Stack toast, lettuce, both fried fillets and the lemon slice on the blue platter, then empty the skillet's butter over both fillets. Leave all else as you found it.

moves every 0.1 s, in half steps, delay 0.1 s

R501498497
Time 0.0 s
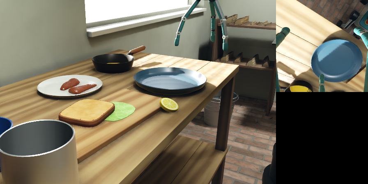C521 R555550498500600500448500414175t500404700i583548700m417548700e640450494

R494502496t500506500i495497500m505497500
R485508495t500512500i490494500m510494500
R483510494t500512500i490494500m510494500
Rt500511500i491495500m509495500
Rt500511500i490495500m510495500
R499498496t500511500i490495500m510495500
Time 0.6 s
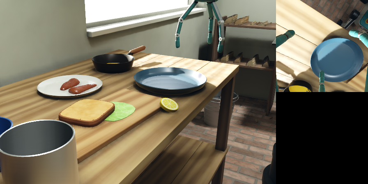C521 R553551497500600500449500414152t500418700i572541700m428541700e638451496

Rt500511500i491495500m509495500
Rt500511500i491494500m509494500
Rt500511500i491494500m509494500
Rt500511500i490494500m510494500
R499496496t500511500i490495500m510494500
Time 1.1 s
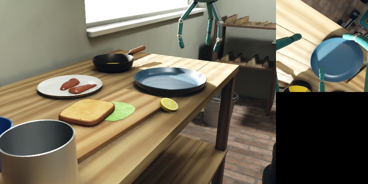C521 R553551497500600500448500414116t500436700i556532700m444532700e638452496

R498494494t500511500i490494500m510494500
Rt500511500i490494500m510494500
Rt500512500i490494500m510494500
Rt500512500i490494500m510494500
Rt500512500i490494500m511494500
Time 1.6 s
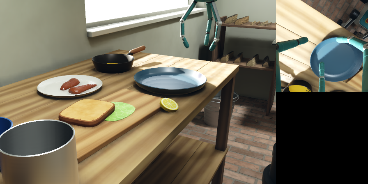C521 R553551497500600500449500414080t500454700i541523700m459523700e638452496

Rt500512500i489494500m511494500
Rt500513500i489494500m511494500
Rt500506500i490494500m509495500
R499498498t500504500i495497500m505497500
R497500497499496503500t500503499i497498499m503498499
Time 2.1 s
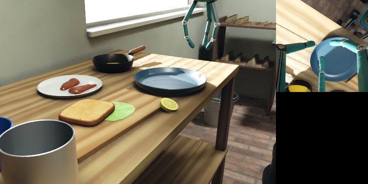C521 R553551497500600500449500414042t500474700i525514700m475514700e638451496

R490504497496494506500t500502500i499500500m501499500e511530506
R485510495493490509500e515548511
R476514495490484513500e518564517
R469518493489480515500e516574519
R459522489486474519500e509584522
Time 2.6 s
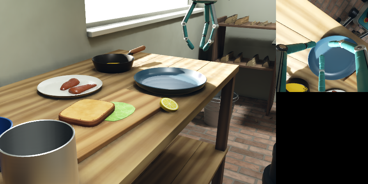C521 R550552496496600496453495412037t500475700i522513700m478512700e640457498

R450526483485470521500e503598524
R437528478484464526500e493608526
R425528470485458528500e480618530
R411526461486450529500e464620534
R397524449487444531500e443618536
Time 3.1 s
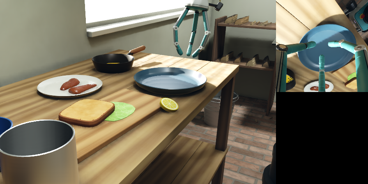C521 R539558493483597483476479405037t500475700i522513700m478512700e640478503

R386520438490438534500
R376512427493434535500
R369506417495428536500e389598530
R367498405500424537500e375582527
R366488397504422537500e360562522
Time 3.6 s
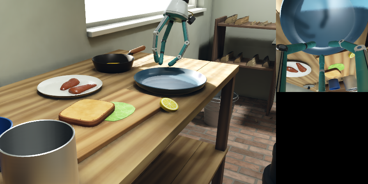C521 R515562480473590466523471407037t500475700i522513700m478512700e623503510

R369482389509420537500e352546517
R376476384511420537500e349530509
R386470382514420535500e346512502
R397468384517422532500e347496495
R407466387520426529500e351482489
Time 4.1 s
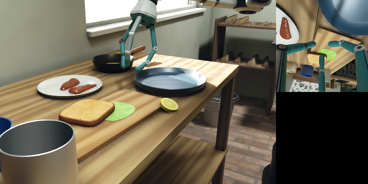C521 R489558457474585454575488435037t500475700i522513700m478512700e592512513

R420468392522430528500e361470483
R432470400523434525500e375462479
R442472411522440521500e389458476
R453476422521446520500e403458474
R462480433519454516500e419460475
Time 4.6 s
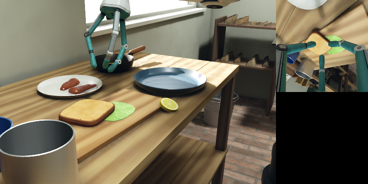C521 R473553436481588455597510479037t500475700i522513700m478512700e563506510

R470482447518462512500e435464479
R479486459515470509500e449470482
R485490469511478506500e467478487
hold
R496494491503494503500
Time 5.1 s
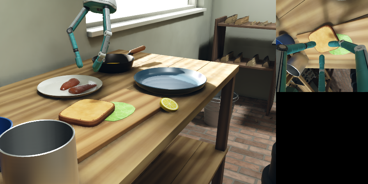C521 R467550426485591461598519508037t500475700i522513700m478512700e549499505

hold
R500498496
hold
hold
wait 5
R502526499
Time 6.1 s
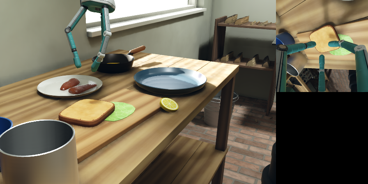C521 R466550425485591462597520511037t500475700i522513700m478512700e548498505

R503556501500502500500
R506584504500504500500
R505594507
R506592504
R503582503500502500500
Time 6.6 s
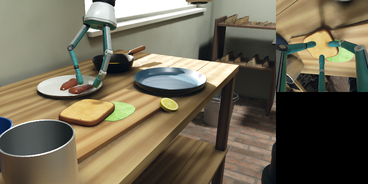C521 R467563426485591462598520509037t500475700i522513700m478512700e550504505

R502562499
R502544499
R501524497
hold
Ri501500500
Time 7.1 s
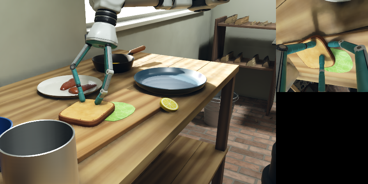C521 R467574427484591462598520508036t500475700i520512699m478512700e551510505

hold
Rm501501500
Ri503501501
Rt500506500i498498501m505498500
R500498496
Rt500506500m505497500
Rt500506500i497498501m505497500
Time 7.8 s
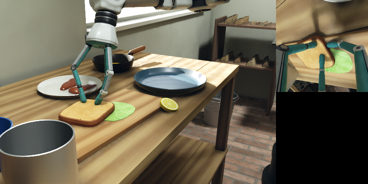C521 R467574427484591462598520508029t500479700i518510699m481511700e551510505

Rt500506499i496498500m505497499
Rt500507499m506497499
R499498498t500506499i495497499m506497499
Rt500505500i495497500
Rt500505500m505497500
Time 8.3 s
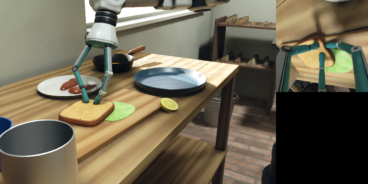C521 R467574427484591462598520508019t500487699i515509700m485508700e551510505

Rt500505500i495497500m505497500
R501498497t500506499i494497499m505497499
Rt500506499i494496499m507497499
Rt500507499i494496499m507497499
Ri494496499
R500484494t500502500i493496499m507496499
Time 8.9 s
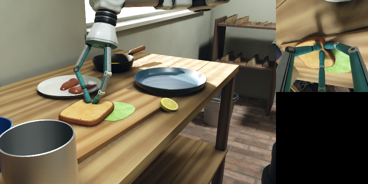C521 R467574427484591462598520508008t500493700i511507701m490506701e551510505

R497460488i497498499m507496499
R493430483t500501499m508496498
R492408480m508496498
R494390481m508496498e478444498
R495374483
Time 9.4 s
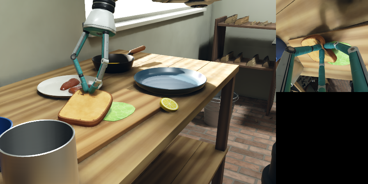C521 R466563425484591462598520508005t500492700i512506701m494503701e549506504

R510372498t500504499i493497497m505498498
R531384524t500505498i491495496m507497496
R559412556m507497497
R584448580i492496497
R600478598
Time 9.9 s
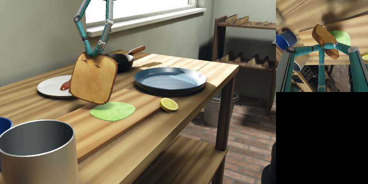C521 R471541429484591462598521508003t500493699i511505700m495502700e551495506

R607494605
R609500609
R609500609
R609502609e653494516
R609502609e656490506
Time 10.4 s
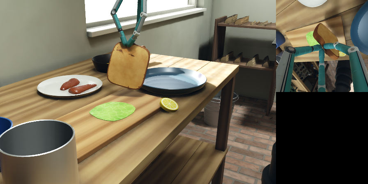C521 R493540451484591462597521508003t500493699i510505700m495502700e579495515

R609502609
R608500607
R598502598
R583500583
R560500558
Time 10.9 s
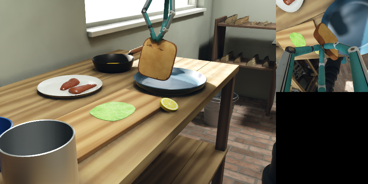C521 R514541473484591462597521508003t500493699i510505700m495502700e609493515

R534498531
Rt500504499
hold
hold
R501498497502500499500
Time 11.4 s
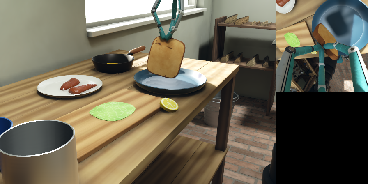C521 R520541479484591462598520508003t500493700i510505700m495502700e618492512

hold
hold
hold
hold
hold
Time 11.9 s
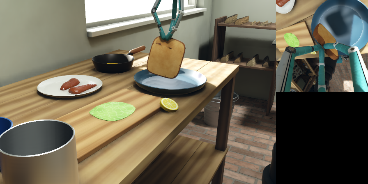C521 R520541479484591463598520508003t500493700i510505700m495502700e618492513

hold
hold
hold
hold
hold
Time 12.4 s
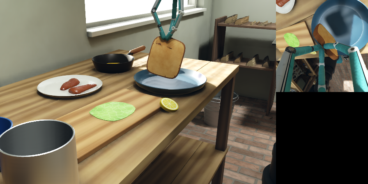C521 R520541479484591463598520508003t500493700i510505700m495502700e618492513

hold
hold
hold
hold
hold
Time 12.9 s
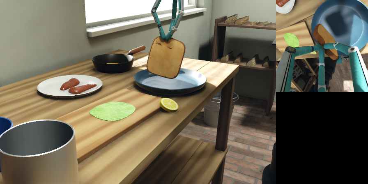C521 R520541480484591463598520508003t500493700i510505700m495502700e618492513

hold
hold
hold
hold
hold
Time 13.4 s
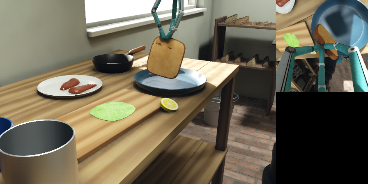C521 R520541480484591463598520508003t500493700i510505700m495502700e618492513

hold
hold
hold
R501528504
R503558512
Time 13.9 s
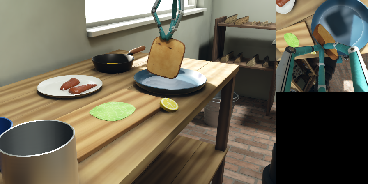C521 R520541480484591463598520508003t500493700i510505700m495502700e618492513

R510582526
R515586537
R521586546
R523584547
R522580543
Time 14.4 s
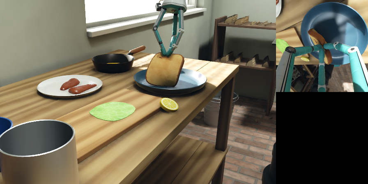C521 R522557486485591462598520508002t500493700i510505700m495502700e622494511

R518574538
R515566533
R513558527
R509538516
R505520507
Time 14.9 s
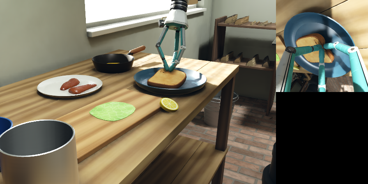C521 R526572494485591462598520508003t500493700i510505700m495502700e625495510

hold
hold
hold
R501496497
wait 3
R499494498
hold
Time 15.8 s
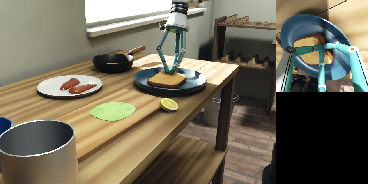C521 R526574495484591463598520508002t500493700i510505700m495502700e625496510

hold
hold
R501498497
Rt500498499i498499498m500501498
Rt500487500i507504499m489507499
Rt500481500i513508499m482511499
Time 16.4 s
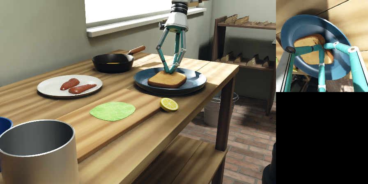C521 R526573495484591463598520508004t500492699i511506700m494502700e625496510

Rt500483500i513508500m482511500
Rt500491500m490506500
hold
hold
R501496497
R503490503
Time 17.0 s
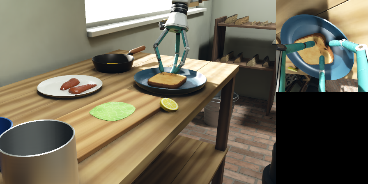C521 R526573495484591463598520508042t500473699i524514699m476514699e625496510

R506480509
R505450513
R504420511
R505402507
R503404503
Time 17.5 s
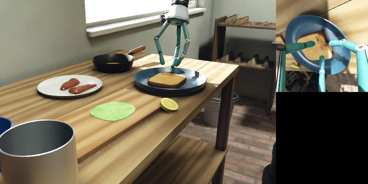C521 R527565497484591463598520508042t500473699i524514699m476514699e626494510

R503430501
hold
R501484497
hold
hold
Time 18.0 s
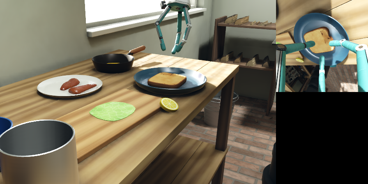C521 R527555498484591463598520508042t500473699i524514699m476514699e626493510

hold
Rt500497501i503502501m497502501
Rt500480504i517510504m483510504
Rt500458505i538522505m462522505
Rt500442500i550529500m450529500
Rt500455496i542524496m458524496
Rt500474495
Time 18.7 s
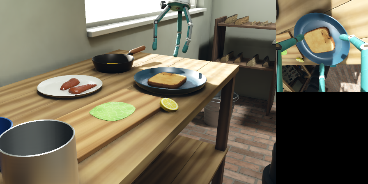C521 R527555497484591463598520508127t500430705i560535705m440535705e626493510

hold
hold
hold
R483502468504498499500t500505500i495497500m505498500
R463506435507498497500t500511500i490494500m509495500e462502513
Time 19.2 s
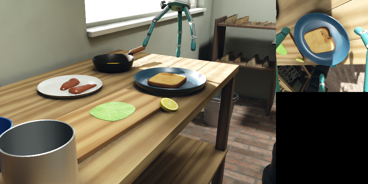C521 R527555497484591463598520508175t500404700i583548700m417548700e626493510

R438512400511496496500t500511500m509495500e433514521
R425514377516494496500t500511499i491495499m509495499e407518525
R417516363517494495500t500511499i491495499m509495499e383522526
R414518356517494495500t500511500i491495500m509495500
R413516354517494495500t500513500i490494500m510494500
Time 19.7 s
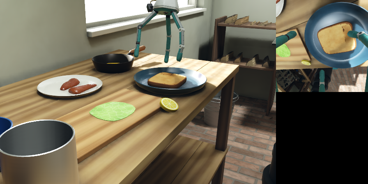C521 R514558477489595471598516513141t500423699i567539699m433539699e612495514

R413518354517492495500t500513500i489494500m510494500
R413518354517492495500t500512500i490494500m510494500
R413518354517492495500t500513500i490494500m510494500e310512473
R414518356517494495500t500513500i490494500m510494500
R418518361517494495500t500512500i490494500m510494500
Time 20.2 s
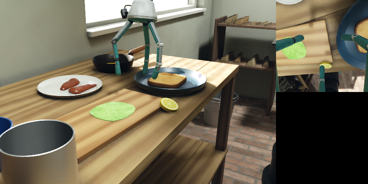C521 R496563448494598482598509520104t500444699i552530700m448530700e575500514

R428514376516494496500t500512498i490494500m510494500
R442512400514496497500t500512489i490494499m510494500
R463506435t500512480i490494490m510494491
R482502466t500512472i490494480m510494481
Rt500511480i490494471m510494471
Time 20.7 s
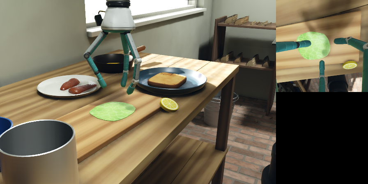C521 R484566428498600492597504524063t500465683i534519694m465520695e543500502

Rt500504489i491495478m509495477
Rt500503497i497499488m503499487
Ri498499497m503499496
Rt500504499i499500499m501499499
Rt500506498i495497498m505497498
R501500497t500501500i498499500m501499500
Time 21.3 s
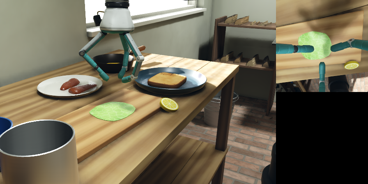C521 R483566428498600492597504524041t500474667i524514667m476514667e542500501

Rt500498501i500500501
hold
hold
Rt500499500
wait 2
R500528500
R501558502
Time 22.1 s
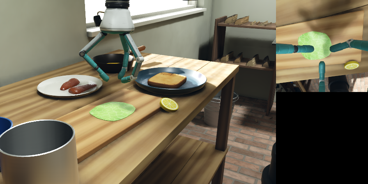C521 R483566428498600492597504524039t500474667i523513668m478513667e542501501

R501582504
R503584503
R503570501
R502552499
R500530500
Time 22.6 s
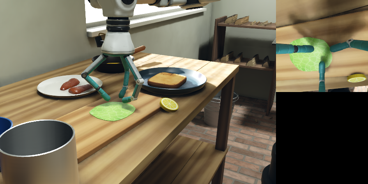C521 R483581429498600492597504524039t500474667i523513668m478513667e544508501

R501514497
hold
hold
hold
Rt500505500i497498501m504498500
R501502497
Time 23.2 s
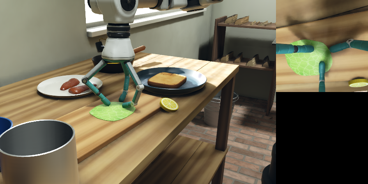C521 R484584429498600492597504524039t500474667i522513666m478513667e544510501

Rt500505500m504498500
Rt500505500i497498501m504498500
Ri497498501m504498500
Rt500504500i497498501m504497500
Rt500504500i497498501m504497500
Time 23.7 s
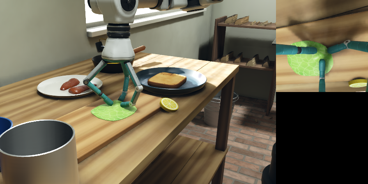C521 R483584429497600492597505524025t500482667i517510666m484510667e544510501

Ri497498501m504497500
Rt500504500i497498501m504498500
Rt500504501i497498501m504498500
Rt500504501i497498501m504498500
Rt500504501i496498501m504498500
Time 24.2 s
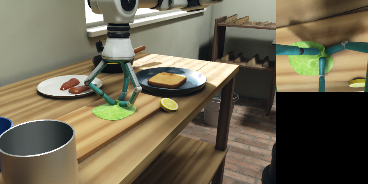C521 R483584429497600492597505524014t500487667i513507667m489506667e544510501

R501502497t500504500m504498500
Rt500500501i496498500m504498500
Ri496498501m505498500
Ri496498500m501500499
Ri496498500
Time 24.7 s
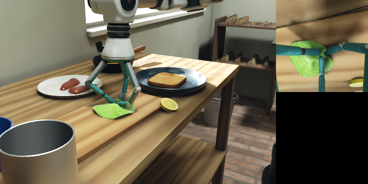C521 R483584429497600492597504524006t500489667i509505667m492504668e544510501

Rt500499500i495498500
Rm501500500
Ri496498500m501500500
Ri496498500
Ri496498500
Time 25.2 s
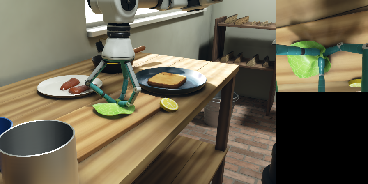C521 R483584429497600492597504524005t500489667i505503667m491504668e544510501

Ri495498500
Rt500501500i498499499m503500499
Rt500502499i497499498m504499498
hold
hold
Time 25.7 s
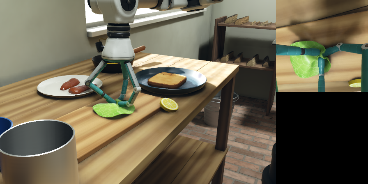C521 R483584429497600492597504524005t500489667i505502667m490504667e544510501

hold
hold
hold
hold
hold
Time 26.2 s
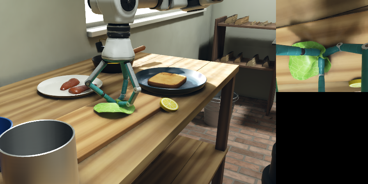C521 R483584429497600492597504524004t500489666i505502667m491504667e544510501

hold
hold
hold
hold
hold
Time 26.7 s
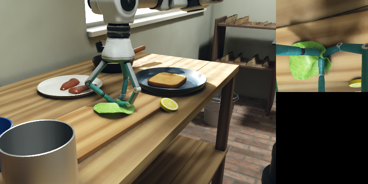C521 R483584429497600492597504524004t500489666i505502667m491504667e544510501

hold
hold
hold
R500488494
R497464488
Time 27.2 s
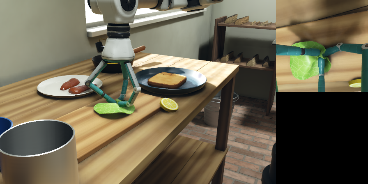C521 R483584429498600492597504524004t500489666i505502667m491504667e544510501

R495434483
R496408480e481452497
R496392480
R498378484
R507376497498500501500
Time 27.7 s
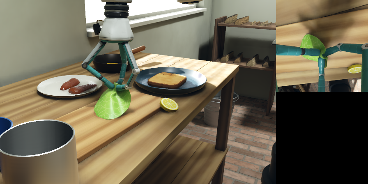C521 R482569426497600492597505524004t500489666i505502667m491504667e541503500

R524384523496498500500
R548410556492498501500
R570446588488500503500
R585476610484500504500
R592494620483500505500
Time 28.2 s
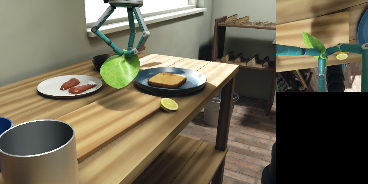C521 R490550435496599487597507524004t500489666i505502667m491504667e550495506

R593502622482500503500
R593504622482500503500
R592504620484500504500e692496515
R592502620484500504500e688488502
R585502608486500503500
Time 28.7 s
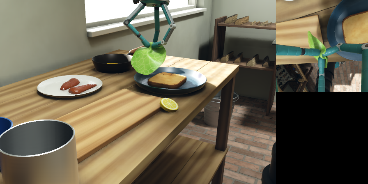C521 R509551459492596474596514522004t500489666i505502667m491504667e589497516

R572502592488500503500
R550502564492500501500
R528500536
hold
hold
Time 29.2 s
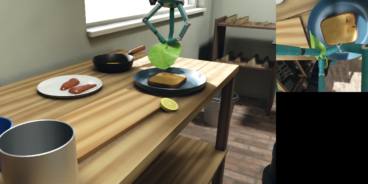C521 R520551475491594467596517521004t500489666i505502667m491504667e613495514

hold
hold
hold
R504522505
R506546515
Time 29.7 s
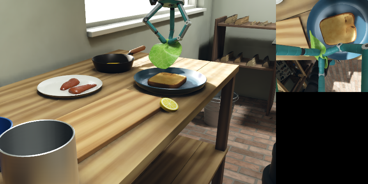C521 R520551475491594467596517521004t500489666i505502667m491504667e613495514

R511566528
R514570540
R514572546
R514570546501500502500
R513566542
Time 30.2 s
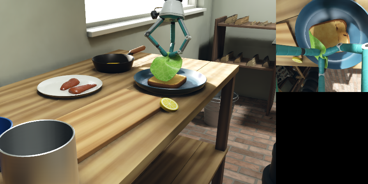C521 R522565482491594467596517521004t500489666i505502667m491504667e617496513

R512560536
R511556528
R509550522
R506534515
hold
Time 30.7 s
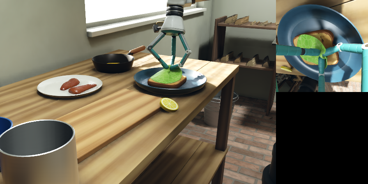C521 R524577489491594467596517521004t500489666i505502667m491504667e620498512

hold
hold
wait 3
Rt500499500i500500499m501500499
Rt500492501i508505501m494504500
Rt500485501i516510501m487508501
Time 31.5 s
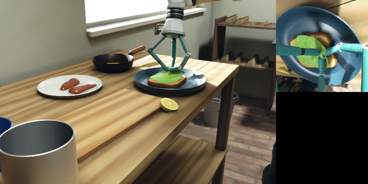C521 R525579490490594467596517521005t500489666i505502667m491504667e620499512

Rt500485501i517511501m486509501
Rt500491500i512507500
hold
hold
hold
R501494502
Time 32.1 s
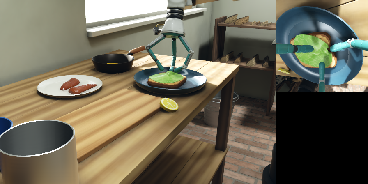C521 R525579490490594467596517521042t500472667i524514668m476514668e620499512

R503486507
R504462511
R504430511
R503408507
R504400505
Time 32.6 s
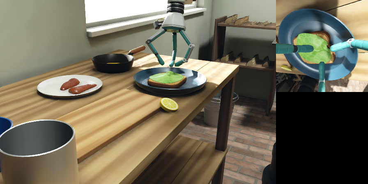C521 R525572492490594467596517521042t500472667i524514668m476514668e621497511

R503420501
R502450499
hold
hold
hold
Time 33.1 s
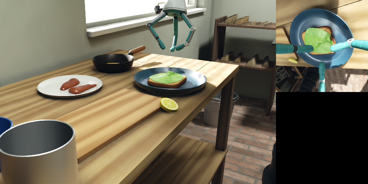C521 R525560493490594467596517521042t500472667i524514668m476514668e621495511

hold
Rt500499501i500500501
Rt500490512i508505511m492505511
Rt500467526i527516526m473516526
Rt500446529i540523529m460523529
Rt500447518i543525519m457525519
Ri527515507
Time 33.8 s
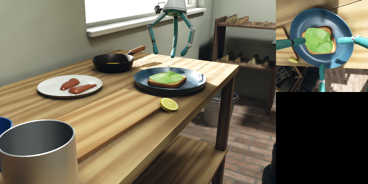C521 R525560493490594467596517521107t500438694i551529693m449529693e621495512

Rt500487500i518510500m482510500
hold
Rt500498500
R492496497t500504500i496498500m504498500
R464496491504500499500t500510500i490494500m510494500e463504511
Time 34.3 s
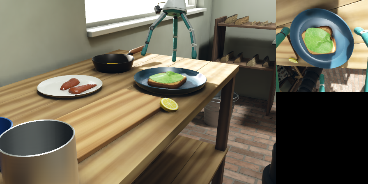C521 R525560493490594467596517521175t500404699i583548699m417548699e621495512

R428496486507500497500t500512500i489494500m511494500
R388496479514498497500t500511500i490494500m510494500
R361496472517498495500t500511500i489494500m511494500
R345494470519498494500t500511500i489494500m511494500
R340494468520498496500t500511500i489494500m511494500
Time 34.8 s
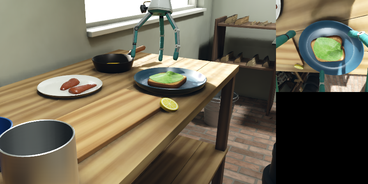C521 R510560491493596472596514523144t500421700i568539699m432539699e604498515

R338494466520500496500t500511500i489494500m511494500
R339494466522500495500t500511500i489494500m511494500e323490474
R339494466522498495500t500511500i489494500m511494500
R340494468522498495500t500511500i489494500m511494500
R341494469521498498500t500511500i490494500m511494500
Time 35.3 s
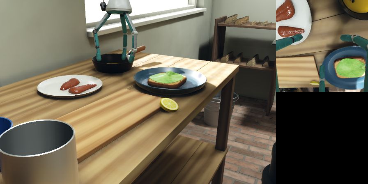C521 R477560486497599485597506525105t500439700i550529699m450529699e566498512

R347494469521500498500t500512500i490494500m510494500
R367496474519500499500t500512500i490494500m510494500
R396496477514498498500t500512500i491494500m509494500
R436496487t500510500i496497500m504497500
Rt500505500i497498500m503498500
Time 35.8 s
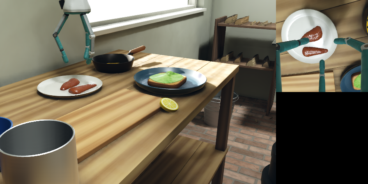C521 R448559481501600498596500527068t500458700i534520699m466520699e536494498

R490496497503500503500t500504499i494497499m506497499
Rt500512497i483490496m517490496
Rt500504499i496498499m504498499
R501498497t500497501i505503501m495503501
R499516496500502500500
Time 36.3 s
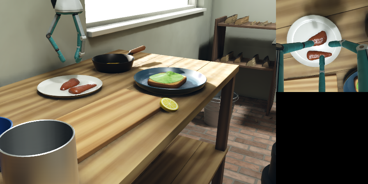C521 R444559481500600500596500527038t500471698i521512697m479512697e532493495

R493544499500504500500
R488572498500506500500
R487586499500506500500
R490582497
R495566498
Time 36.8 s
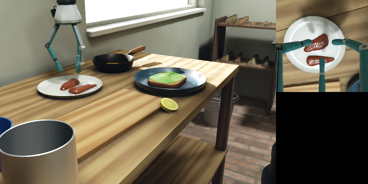C521 R442569481500600500597500524058t500464700i531518699m469518699e531498494

R499544498
hold
hold
hold
Rt500501500
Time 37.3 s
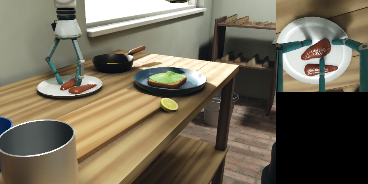C521 R442578481500600500597500524058t500464700i531518699m469518699e531502493

Rt500506500i495497501m505497501
Rt500512500i490494501m509494501
Rt500512500i490494500m510494500
Rt500512500i489494500m511494500
R499500496t500502499i497498499m503498499
Rt500506498i491495498m509495498
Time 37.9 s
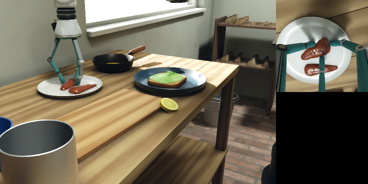C521 R442578481500600500597500524041t500475700i525514700m476514700e530502493

Rt500511497i485491496m515491496
hold
Rm513492496
hold
hold
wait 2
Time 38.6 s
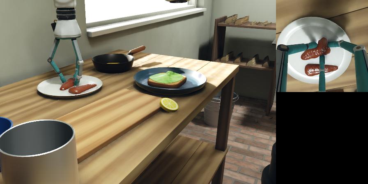C521 R442578481500600500597500524032t500479699i520511700m480512699e530502493

hold
R501498497
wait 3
R501484497
R501460497
R508434499
R522416500t500508498
R551426503
R587448508
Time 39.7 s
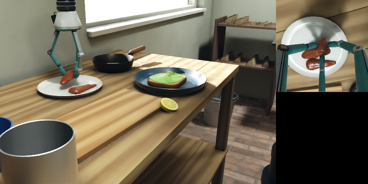C521 R443570481500600500597500524031t500479699i519511700m480512699e531498494

R616474509m511493497
R634488511
R640496510
R643498511
R643498511
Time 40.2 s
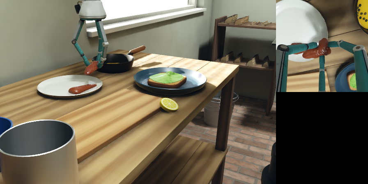C521 R464564483499600500597501524031t500480699i519511700m481511699e551497507

R642498509
R642498509
R642500509
R638498511
R636498510
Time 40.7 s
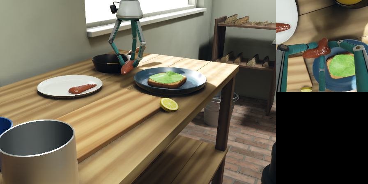C521 R493564486499600500597501524030t500480699i519511700m481511699e578497515

R620498508
R599498505e602486497
R568498503
R537498500
hold
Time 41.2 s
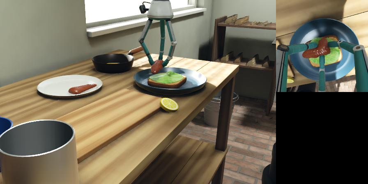C521 R516564488499600500597501524030t500480699i519511700m481511699e601495516

hold
hold
R501518497
R501538497
R501548497
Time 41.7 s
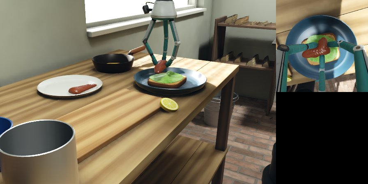C521 R518565488500600500597500524030t500480699i519511700m481511699e603495515

R501542497
R501526497
hold
hold
hold
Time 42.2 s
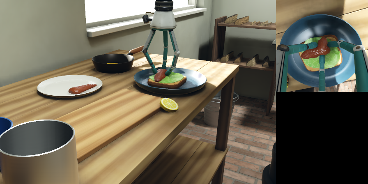C521 R518572488500600500597500524030t500480699i519511700m481511699e603497515

hold
R501496497t500506498i491495497m509495497
R501494497t500497500i499500499m501500499
R499490498t500488500i508505500m491505500
R499486498t500486500i511507500m489506500
R499472498t500488500i510506500m490506500
R499456496t500495500i506503500m495503500
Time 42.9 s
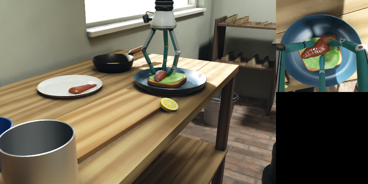C521 R518572488500600500597500524048t500469699i526515700m474515699e603497515

R488432492500496500500i501501500
R468418485500492500500t500501500
R430432470500482500500
R394460457502472499500e380494501
R369484447502466499500e353500493
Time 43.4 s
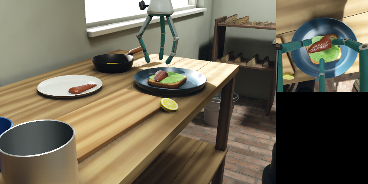C521 R513560487499600500596501528059t500464699i531518700m469518699e597495516

R358496443502464499500e346502482
R356500442500462500500e349504473
R356500442501462502500
R356500442501462502500
R358500441501462502500
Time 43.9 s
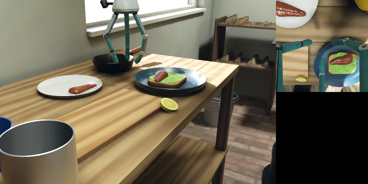C521 R485558476501600500586500551059t500464699i531518700m469518699e565495512

R358500441501462502500
R363500443501464502500
R379500452501468502500
R404500461501474504500
R440500475
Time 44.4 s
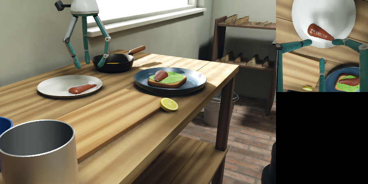C521 R457559465501600500570499571059t500464699i531518700m469518699e538494499

R471498486
hold
hold
R501498497500500500500
R501498497
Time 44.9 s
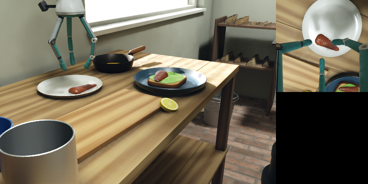C521 R449559462500600500565500576059t500464699i531518700m469518699e532494495

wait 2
R501528497
R501556497
R501582497
R501586497
R502576495
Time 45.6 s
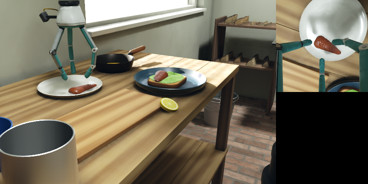C521 R449568462500600500565500576059t500464699i531518700m469518699e532497494

R501558497
R501536497
hold
hold
hold
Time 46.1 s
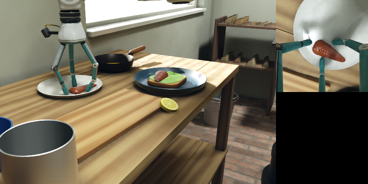C521 R449578462500600500565500576059t500464699i531519699m469518699e532503494

Rt500502500i498498500m502499500
R501498497t500508500i493495500m507496500
Rt500512500i490494500m510494500
Rt500512500i490494500m510494500
Rt500512500i490494500m510494500
Rt500505500i491495500m510494500
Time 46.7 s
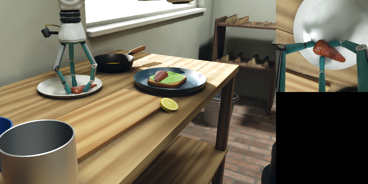C521 R449578462500600500565500576041t500474700i523514699m476514699e532503494

Rt500506500i495497500m505497500
Rt500501499i494496499m502499499
Rt500504498i495497498m505497498
Rt500509497i490493496m511493496
Rt500512497i487492496m515491496
R501494497
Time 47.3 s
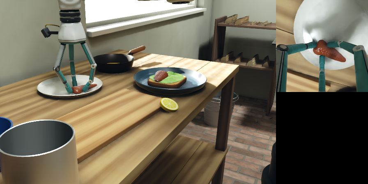C521 R449578462500600500565500576032t500479699i519511699m479512700e532503494

R501474497
R504448499
R513426499
R529418503500496500500
R564434509500490500500
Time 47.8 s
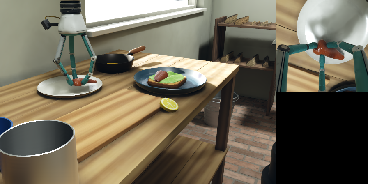C521 R450570462500600500565500576028t500480699i517510699m481511700e533500495

R598458514500484500500
R626480518500480500500
R637492518500478500500
R641498518499478498500
R641498518499478498500
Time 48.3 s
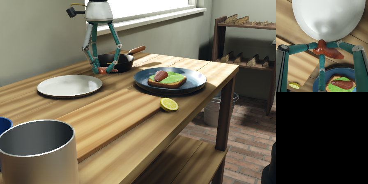C521 R471564466499600500555500583028t500481699i517510699m481511700e548497505

R641498518499478498500
R641498518499478498500
R641498518501478497500
R639498519501478497500
R637498518501478497500e637486514
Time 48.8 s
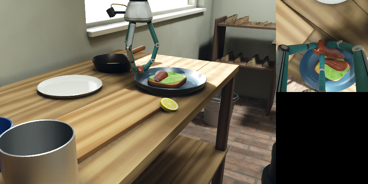C521 R500564470499600500542500591027t500481699i517510699m481511700e574497514

R630500517499478498500e636484505
R611500513499482496500
R588500510499486498500
R553498504
hold
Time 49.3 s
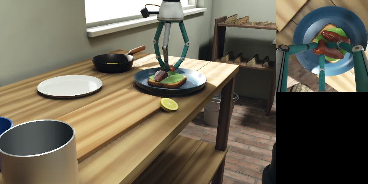C521 R523564474499600500529500596027t500481699i517510699m482511700e600495516

R510496498499498498500
hold
R501498497
hold
R498510494
R494528491
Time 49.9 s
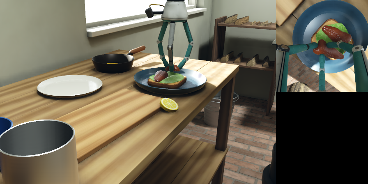C521 R525564474500600500528500596027t500481699i517510699m482511700e604494515

R494542490
R494544490
R497534493
R500520494
hold
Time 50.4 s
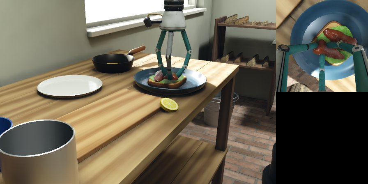C521 R524571473500600500528500596027t500481699i517510699m482511700e602497515

hold
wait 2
R499496498t500506498i491495497m509495497
R499492498t500499499i499499498m502499498
R499488498t500491501i507504500m494503500
R501482497t500489501i510505500m492504500
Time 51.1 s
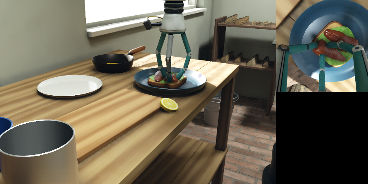C521 R524572473500600500528500596029t500480699i518510699m481511700e602497515

R501462497t500490500i509505500m492504500
R501440493t500495500i505503500m495503500
R497426465503496503500t500499500i501501500m499501500
R492428428506492504500
R488450386509486507500t500501500e408486503
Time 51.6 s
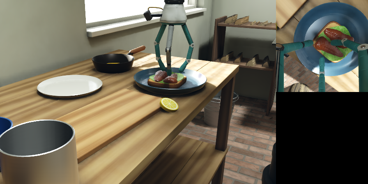C521 R524564472499600500528500596051t500468699i528516699m472516699e601495516

R485476355509484507500e369494497
R484494338510482509500
R485502334510482509500
R488504352508482510500
R490502379507486508500
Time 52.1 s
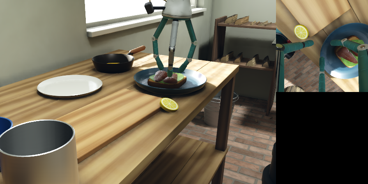C521 R520559445494600507517495598050t500468699i527516699m473516699e572494514

R495502422
R499500460
hold
hold
hold
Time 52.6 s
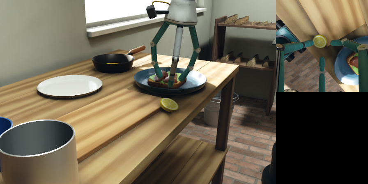C521 R519560429490599510512492599050t500468699i527516699m473516699e551495507

R501498497500498500500
hold
hold
hold
R502520495505500507500t500494500i505503500m495503500
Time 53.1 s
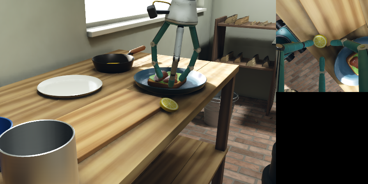C521 R519560429490599509511492599050t500468699i527516699m473516699e551495507

R504544494509502511500t500493500i506503500m494504500
R505562491513502516500m494503500e480528489
R505566491516502517500
R503560492513500516500t500499500
R502552495510500513500e487516488
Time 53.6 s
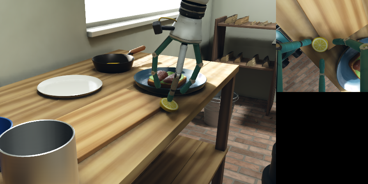C521 R519569429481597516513486598063t500462699i533519699m467519699e548499505

R501540497507500508500e491500495
R499530498504500505500e495490498
R499518498e501490502
R499510498
hold
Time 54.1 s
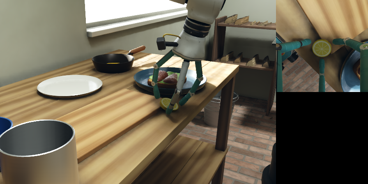C521 R518577429477595520513483598064t500461699i533519699m467519699e544501502

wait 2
Rt500503500i498499500m502499500
Rt500505500i496498500m504498500
Rt500505500m504498500
Rt500505500i496498500m504498500
Rt500505500i496498500m504498500
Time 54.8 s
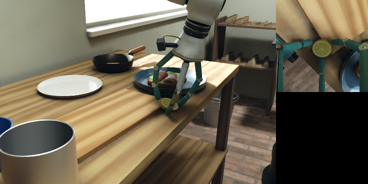C521 R518577429477595520513483598056t500466699i530517699m470518699e544501502

Ri496498500m504498500
hold
Rt500502499m503498499
R499494498t500503499i498498499
R496472501496500495500
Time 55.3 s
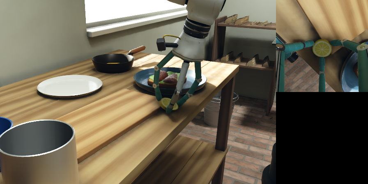C521 R518577429477595520513483598049t500470699i527516699m473516699e544501502

R493450509492500490500t500502500
R492434533488506486500
R494432561484510483500
R499444598482518483500
R503462624482522483500
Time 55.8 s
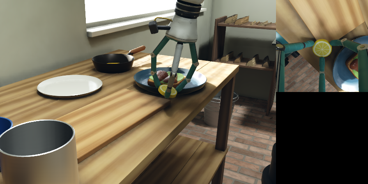C521 R518567436485598514516488598048t500470699i527515699m473516699e553494508

R506476642483526485500
R509482650483528485500
R507484650486528486500
R508484648486528486500e622490503
R508486626489524489500
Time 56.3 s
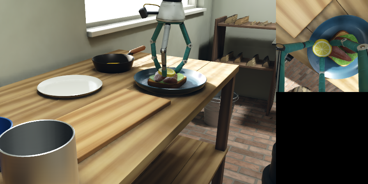C521 R520563464498600503533498594048t500470699i527515699m473516699e588492516

R506488601492518490500
R506492562496512495500
hold
hold
R500498500
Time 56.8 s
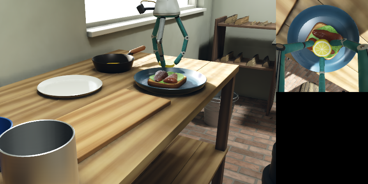C521 R521561480503600498542501591048t500470699i527515699m473516699e601490516

hold
hold
R499516498500500496500
R497534497499500492500
R497544497499500492500
R497540497
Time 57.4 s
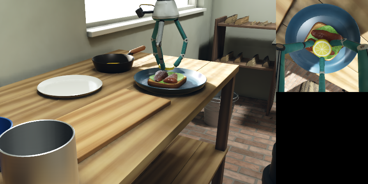C521 R521565481506600498543500590048t500470699i527515699m473516699e599491516

R499524498499500498500
hold
hold
R501500497
hold
hold
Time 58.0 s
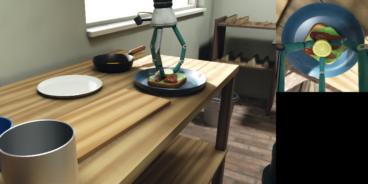C521 R521569481507600497543500590048t500470699i527515699m473516699e598493516

Rt500501500i498500500
Rt500497500i502502500m498501500
Rt500492500i506504500m494503500
Rt500491500i507504500m493504500
hold
hold
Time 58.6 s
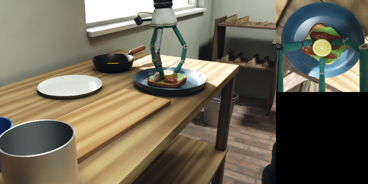C521 R521569481507600497543500590060t500463699i532518699m469518699e598493516

R501488497
R501472497
R497446499
R494418502
R476410521500504500500
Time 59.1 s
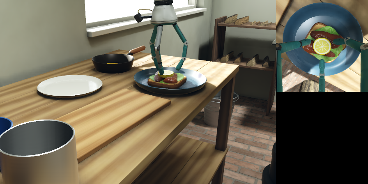C521 R521566481507600497543500590065t500461699i534520699m466520699e598492516

R451426550503510501500e472474500
R424450578503516501500e455480501
R408474598503518503500e446488500
R400486605501520504500e439494499
R398490610504520505500
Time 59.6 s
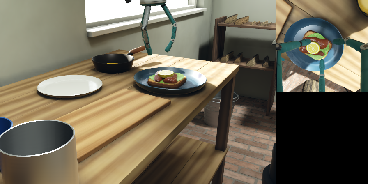C521 R510553492506600497549500587065t500461699i534520699m466520699e591488516

R396492611504522505500
R396494611505522507500
R396496611505522507500
R399496608507520506500
R407496600507518506500
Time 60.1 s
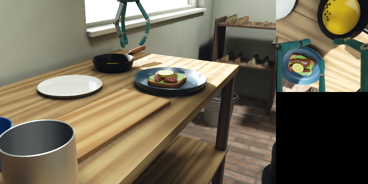C521 R488552515503600497562500579065t500461699i534520699m466520699e575487515

R422494583506516504500
R444496559
R470496532503506503500
hold
R497496503
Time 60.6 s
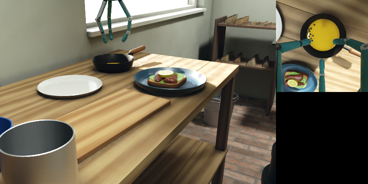C521 R473552531501600499569500572065t500461699i534520699m466520699e560486510

hold
hold
Rt500499500
Rt500487501i512507501m488507501
Rt500459499i536521499m464521499
Rt500434491i559534490m442534490
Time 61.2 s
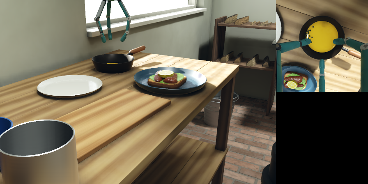C521 R473552532500600500569500572071t500457700i536521699m464521699e559486510

Rt500433483i559534482m441534482
Rt500456484i539522483m461523483
Rt500481491m482510490
hold
hold
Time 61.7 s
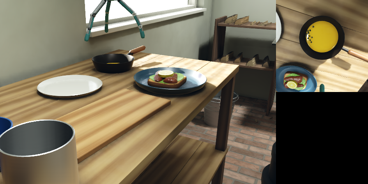C521 R473552532500600500569500572175t500376683i606561683m394561683e559486510

R500522496500504500500t500503501i497498501m503498501
R502548495500508500500t500510505i492496506m508495506
R502574495500510500500t500513507i489494509m511494509
R502586495500512500500t500512507i490494509m510494509
R502582495t500508505i495497505m506497505
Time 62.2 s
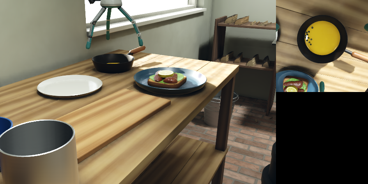C521 R473560532500600499572500569175t500387689i597556690m402557689e560489511

R503576497t500505503i496497503m505497503
R503566497t500501500i497498501
R501558497t500508503i487493506m513492506
R501538497t500501501i499500501m501499501
Rt500504502i493496503m507496503
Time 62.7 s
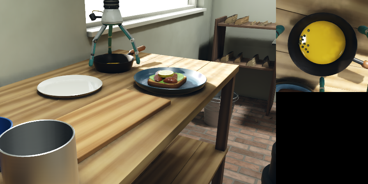C521 R473575532500600499574500567175t500396694i586550696m413550696e560496510

Rt500518506i480488506m520489506
Rt500499500i504502498m496502498
Rm490506496
R500498496i516510493m483510493
Ri505503497m495503497
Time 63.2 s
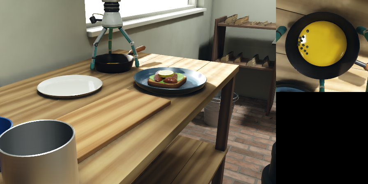C521 R473577531500600499574500567175t500396694i589551695m411551695e560497510

Rt500504503i495497503m504498503
Rt500510506i490494506m510494506
Rt500511505
Rt500512503i492495503m509495503
Rt500511500i491495501m509495501
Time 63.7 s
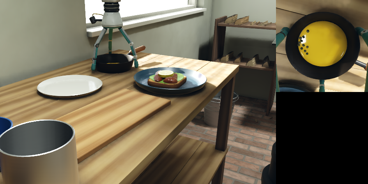C521 R473577531500600499574500567175t500405700i583548699m417548699e560497510

Rt500511500i489494500m511494500
Rt500497500i501500500m510494500
Rt500510503i490494504m509495503
Rt500532505i464479506m532481506
Rt500554503i437464501m555468502
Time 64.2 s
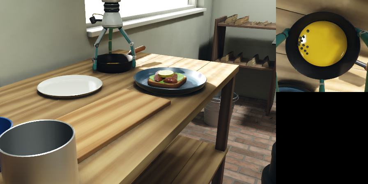C521 R473577531500600499574500567162t500411700i577544700m427542700e560497510

R502484499t500557501i430458497m566461497
R502460499i433458497m566460497
R501432497i436457497
R500408494503502501500m566461497
R511400478501508497500e505458502
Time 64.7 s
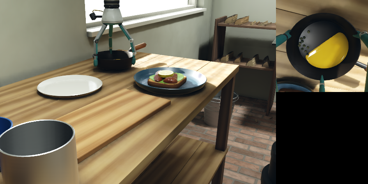C521 R473572532500600499574501567154t500416699i572544699m428542699e561496511

R525406460498520494500e513462506
R543426435492534490500e523474508
R559452411487548488500e539490512
R569472399483558485500i436458498m563461498e548502513
R575482392482562483500e555510512
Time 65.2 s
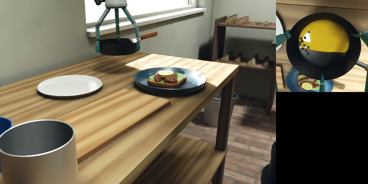C521 R480558521503600493586501551154t500416699i573543699m430542699e566490512

R576486389482562483500e561514512
R578488389481562484500e563514511
R580490388481562484500e567514510
R580490388480562482500m563460498e570514508
R578488389480562482500e571512506
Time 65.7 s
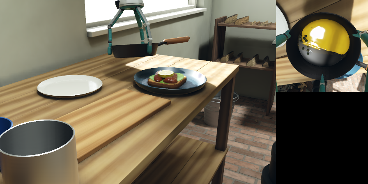C521 R496557498505597478600496509154t500416699i573542699m430542700e579492515

R578488389478562483500e577512503
R579488391479562485500e582510501
R576490394481560484500i436458498m562459497e584508499
R568492406483552485500e572504497
R555490422484544487500
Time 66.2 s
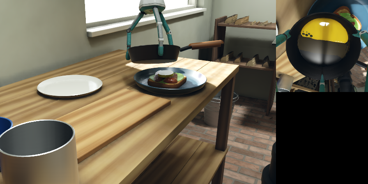C521 R511556475501593464594486467154t500415699i573542699m430541700e596494516

R540492443487530490500m561460498
hold
hold
R501492493499502496500
hold
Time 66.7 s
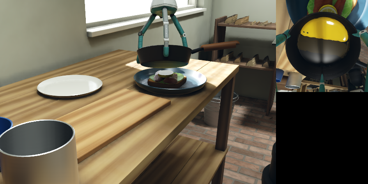C521 R517555466499591458586480453154t500414698i573541699m430541700e605494515

R501492497m559460498
hold
hold
R501492502492500497500
R500488506480500497500
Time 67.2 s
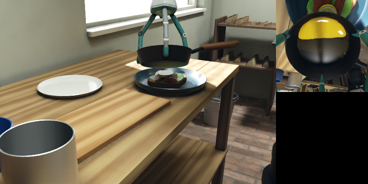C521 R517555466499591458586479453154t500414698i573541699m430540700e605494515

R502486510471500499500
R501486513465500499500
R503486512465500499500i437460498m559459497
R501486513467502498500
R501488513471502499500
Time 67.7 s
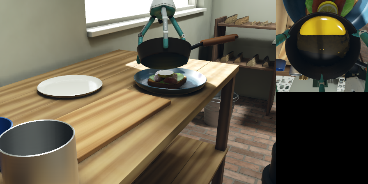C521 R517553467499580440586470459154t500413698i573540699m430539700e607496515

R502490510476500499500
R502490510478500500500t501557503m558460498
R501490508480500499500
R501490508482500499500
R500490506484500498500
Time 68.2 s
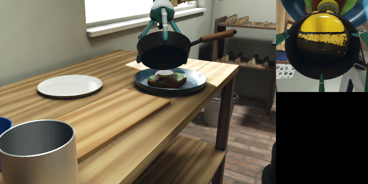C521 R517552469499569427586464464154t500413698i573539699m430539700e608499515

R501492504486500497500
R503492501486500497500t501557503m557459498
R504492494488500498500
R508492484490500497500
R513492469493500499500
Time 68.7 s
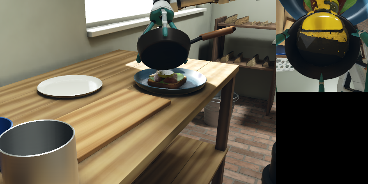C521 R517551469499561421586460468154t500412698i573539699m430538700e607500514

R517492452495500498500t501558503i438462499m556460498
R520492442495500498500
R523492439495500498500
R521494446493500499500
R520492458491500499500
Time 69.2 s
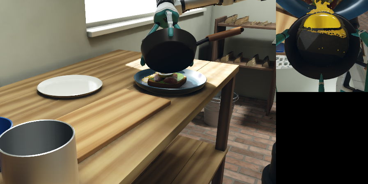C521 R521550460499558418586459470154t500412698i573539699m430538700e610501514

R513492473487500499500t501558503m555459498
R508492488484502498500
R504494500482502499500
R501492508480500499500
R502492510480500497500
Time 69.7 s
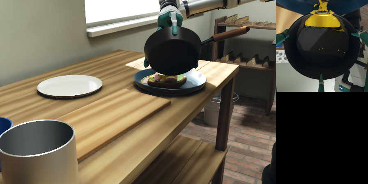C521 R523549456498550413586457473154t500412697i573539699m430537700e613501513

R500490511478500498500
R501488513476500499500t501559503i439462498m554460498e489510500
R502488514474500500500e489510500
R502488514473500498500
R502488514476500499500
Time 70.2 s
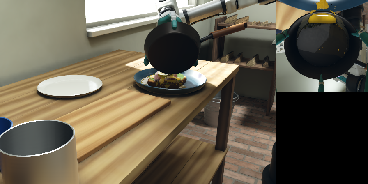C521 R523547458498534406586453481154t500411697i573538699m430537700e612504513

R501488513480500497500
R502488510484500498500t501559503i440462499m553460498
R502490506487500499500t501560503
R501492504490500497500t501560504m552460499
Rt501560504
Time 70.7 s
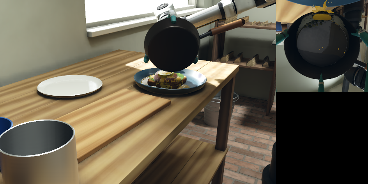C521 R523545461498522402586451488154t500411697i573538699m430537700e610506513

Rt501560504i440463499
R501494497499500498500t501560504m551460499
Rt501560504
Rt501560504
Rt501561504
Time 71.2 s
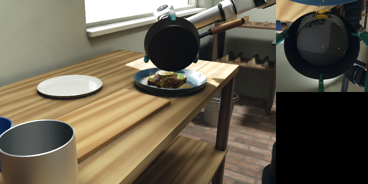C521 R523545461498520402586451489154t500411697i573538699m430537700e610507513

Rt501561504
Rt501561504m550460499
Rt501561504
Rt501561504
Rt501561504
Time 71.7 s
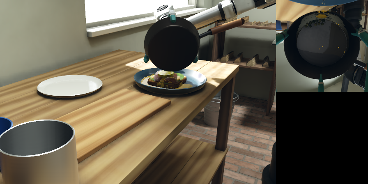C521 R523545461498520402586451489154t500411697i573538699m430536700e610507513

Rt502561504m550460499
Rt502561504i441463499
Rt502561504m549460499
Rt502562504
Rt502562503
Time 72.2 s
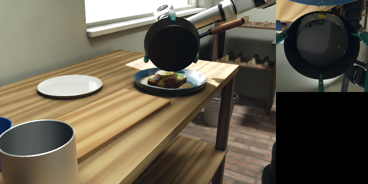C521 R523545461498520402586451489154t500411697i573538699m430536700e610507513

R501494491508500499500t502562503
R501494482523500497500t502562503
R500494472536500498500t502562503
R500494468542500498500t502562504m548461499
R499498466549500498500t502562503i442463499
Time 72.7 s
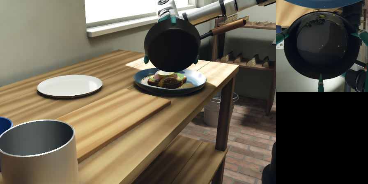C521 R523546459499532405586452482154t500411697i573538699m430536700e611505513

R499500466555500497500t502562503
R500502463559500498500t502562503
R500504463562500499500t502562503
R495504472563496501500t502562503
R485506489560490504500t502562503i443462499
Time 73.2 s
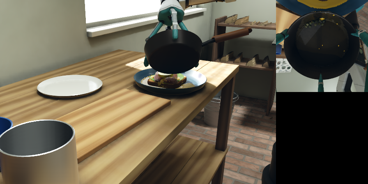C521 R523550453499567425586462465154t500411697i573538699m429536700e613499513

R465504525551478508500t502563504
R445502567539464512500t502562504m548462500e421490513
R428500600531452513500t502563504e405492510
R422498616528446515500t502563504e403490507
R419496619526444516500t502563504e402488503
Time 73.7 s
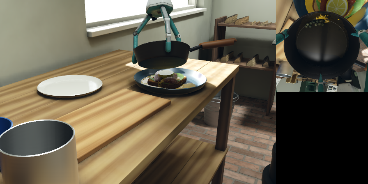C521 R514554465505587450595480475154t500411697i572538699m429536700e600496516

R420496621526442516500t502563504i444461499e411488499
R420498621526442516500t502563504e414486496
R421498620526442516500t502563504m548462500e417486493
R421498620526442517500t501563504e423484490
R421498620526442517500t501563504e424482488
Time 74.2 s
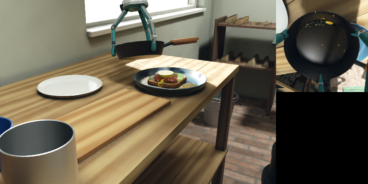C521 R498555491510594469599494512154t500411697i572538699m429536700e581494515

R422498622528444517500t501563504m547463500e429482485
R424500621528444517500t501563504i445460499e431482485
R424500621528444517500t501564503e435484483
R426502621528442517500t501564503e443488482
R436520603525450514500t501564503e452500483
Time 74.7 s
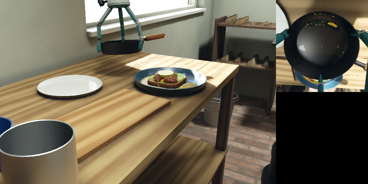C521 R481557517506599489587500549154t500411697i572538699m429536700e567490513

R453544577520462511500t501563503e462514487
R472566548514476507500t501563503m547464500e481528490
R488580524t501564503i446459499e489536494
R497574508t501564503e491536495
R500558500t501563503e496530495
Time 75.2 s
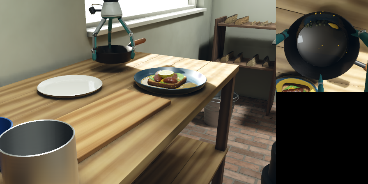C521 R473570531501600499574500567154t500412697i572538699m428536699e560493511

R501536497t501564503e494520496
Rt501564503e497510497
Rt501564503
hold
hold
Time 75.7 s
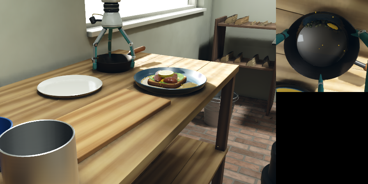C521 R473577531500600499574500567154t500412697i572538699m428536699e560497510

hold
Rt501564504i447458499m547465501
hold
R503488497
hold
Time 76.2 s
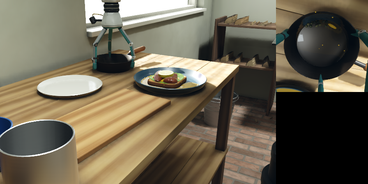C521 R473577531500600499574500567154t500411697i572538699m428536700e560497510

hold
hold
Rt501564503i448458498
hold
R501496497503500501500t501542505i465474503m531477503
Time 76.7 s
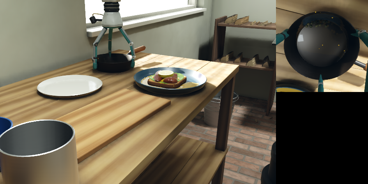C521 R473577531500600499574500567154t500411697i572538699m428536700e560497510

Rt500510502i492494502m507495502
Rt500499500i501500501m500500501
Rt500498500i501499501m500499501
Rt500498500i500499501m500499501
Rt500499500i500499501m500499501
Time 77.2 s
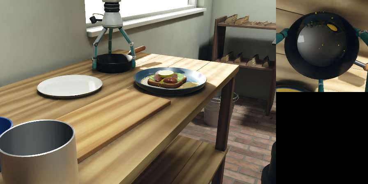C521 R473577532500600500574500567162t500408696i576541699m425539699e560497510

Rt500496501i503502501m497503501
Rt500492502i509507500m491508500
Rt500491500i512510497m488512497
Rt500496500i507506498m493507498
R501490497t500501500i501502499m498503499
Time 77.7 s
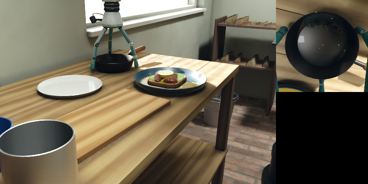C521 R473577531500600500574500567175t500399697i587550698m414549698e560497510

R501468497m501500500
R501442497
R501416497
R501396497
R500382496
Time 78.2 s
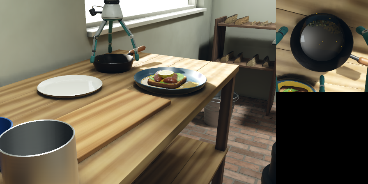C521 R473568532500600500574500567175t500400698i586550698m414550698e561494511

R500378496
R500388496
R501408497
R503442497
hold
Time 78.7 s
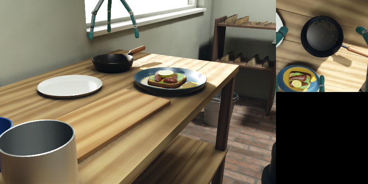C521 R473546531500600500574500567175t500400698i586550698m414550698e560485511

hold
hold
hold
hold
hold
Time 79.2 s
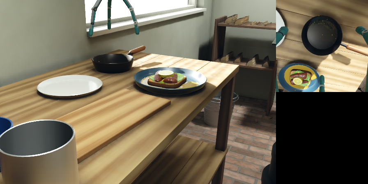C521 R473544531500600500574500567175t500400698i586550698m414550698e560483510

hold
hold
hold
hold
hold
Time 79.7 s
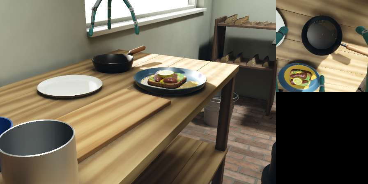C521 R473544531500600500574500567175t500400698i586550698m414550698e560483510

hold
hold
hold
hold
hold
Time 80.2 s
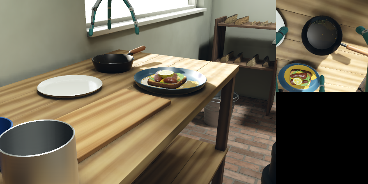C521 R473544531500600500574500567175t500400698i586550698m414550698e560483510

hold
hold
hold
hold
hold
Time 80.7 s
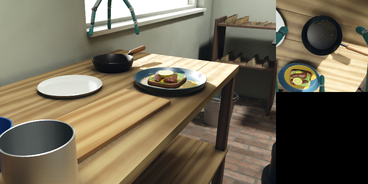C521 R473544531500600500574500567175t500400698i586550698m414550698e560483510

hold
hold
hold
hold
hold
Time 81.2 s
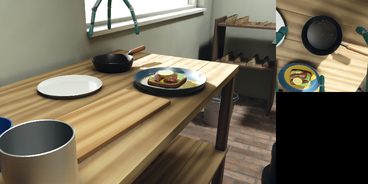C521 R473544531500600500574500567175t500400698i586550698m414550698e560483510

hold
hold
hold
hold
hold
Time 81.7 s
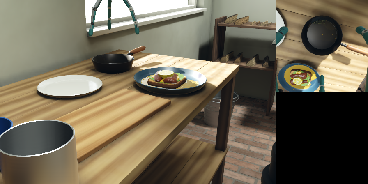C521 R473544531500600500574500567175t500400698i586550698m414550698e560483510

hold
hold
hold
hold
hold
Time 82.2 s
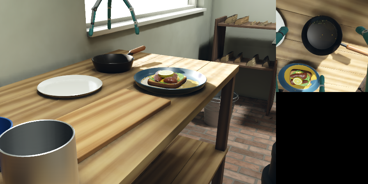C521 R473544531500600500574500567175t500400698i586550698m414550698e560483510

hold
hold
hold
hold
hold
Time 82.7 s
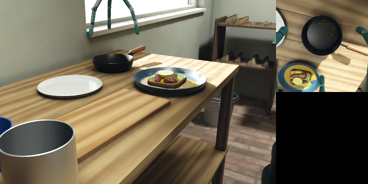C521 R473544531500600500574500567175t500400698i586550698m414550698e560483510

hold
hold
hold
hold
hold
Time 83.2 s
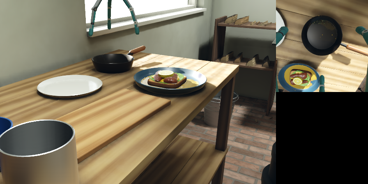C521 R473544531500600500574500567175t500400698i586550698m414550698e560483510

hold
hold
hold
hold
hold
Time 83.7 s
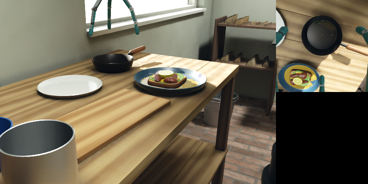C521 R473544531500600500574500567175t500400698i586550698m414550698e560483510

hold
hold
hold
hold
hold
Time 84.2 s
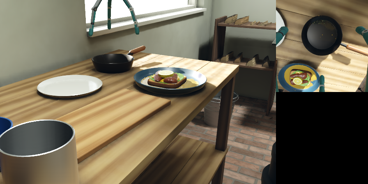C521 R473544531500600500574500567175t500400698i586550698m414550698e560483510

done
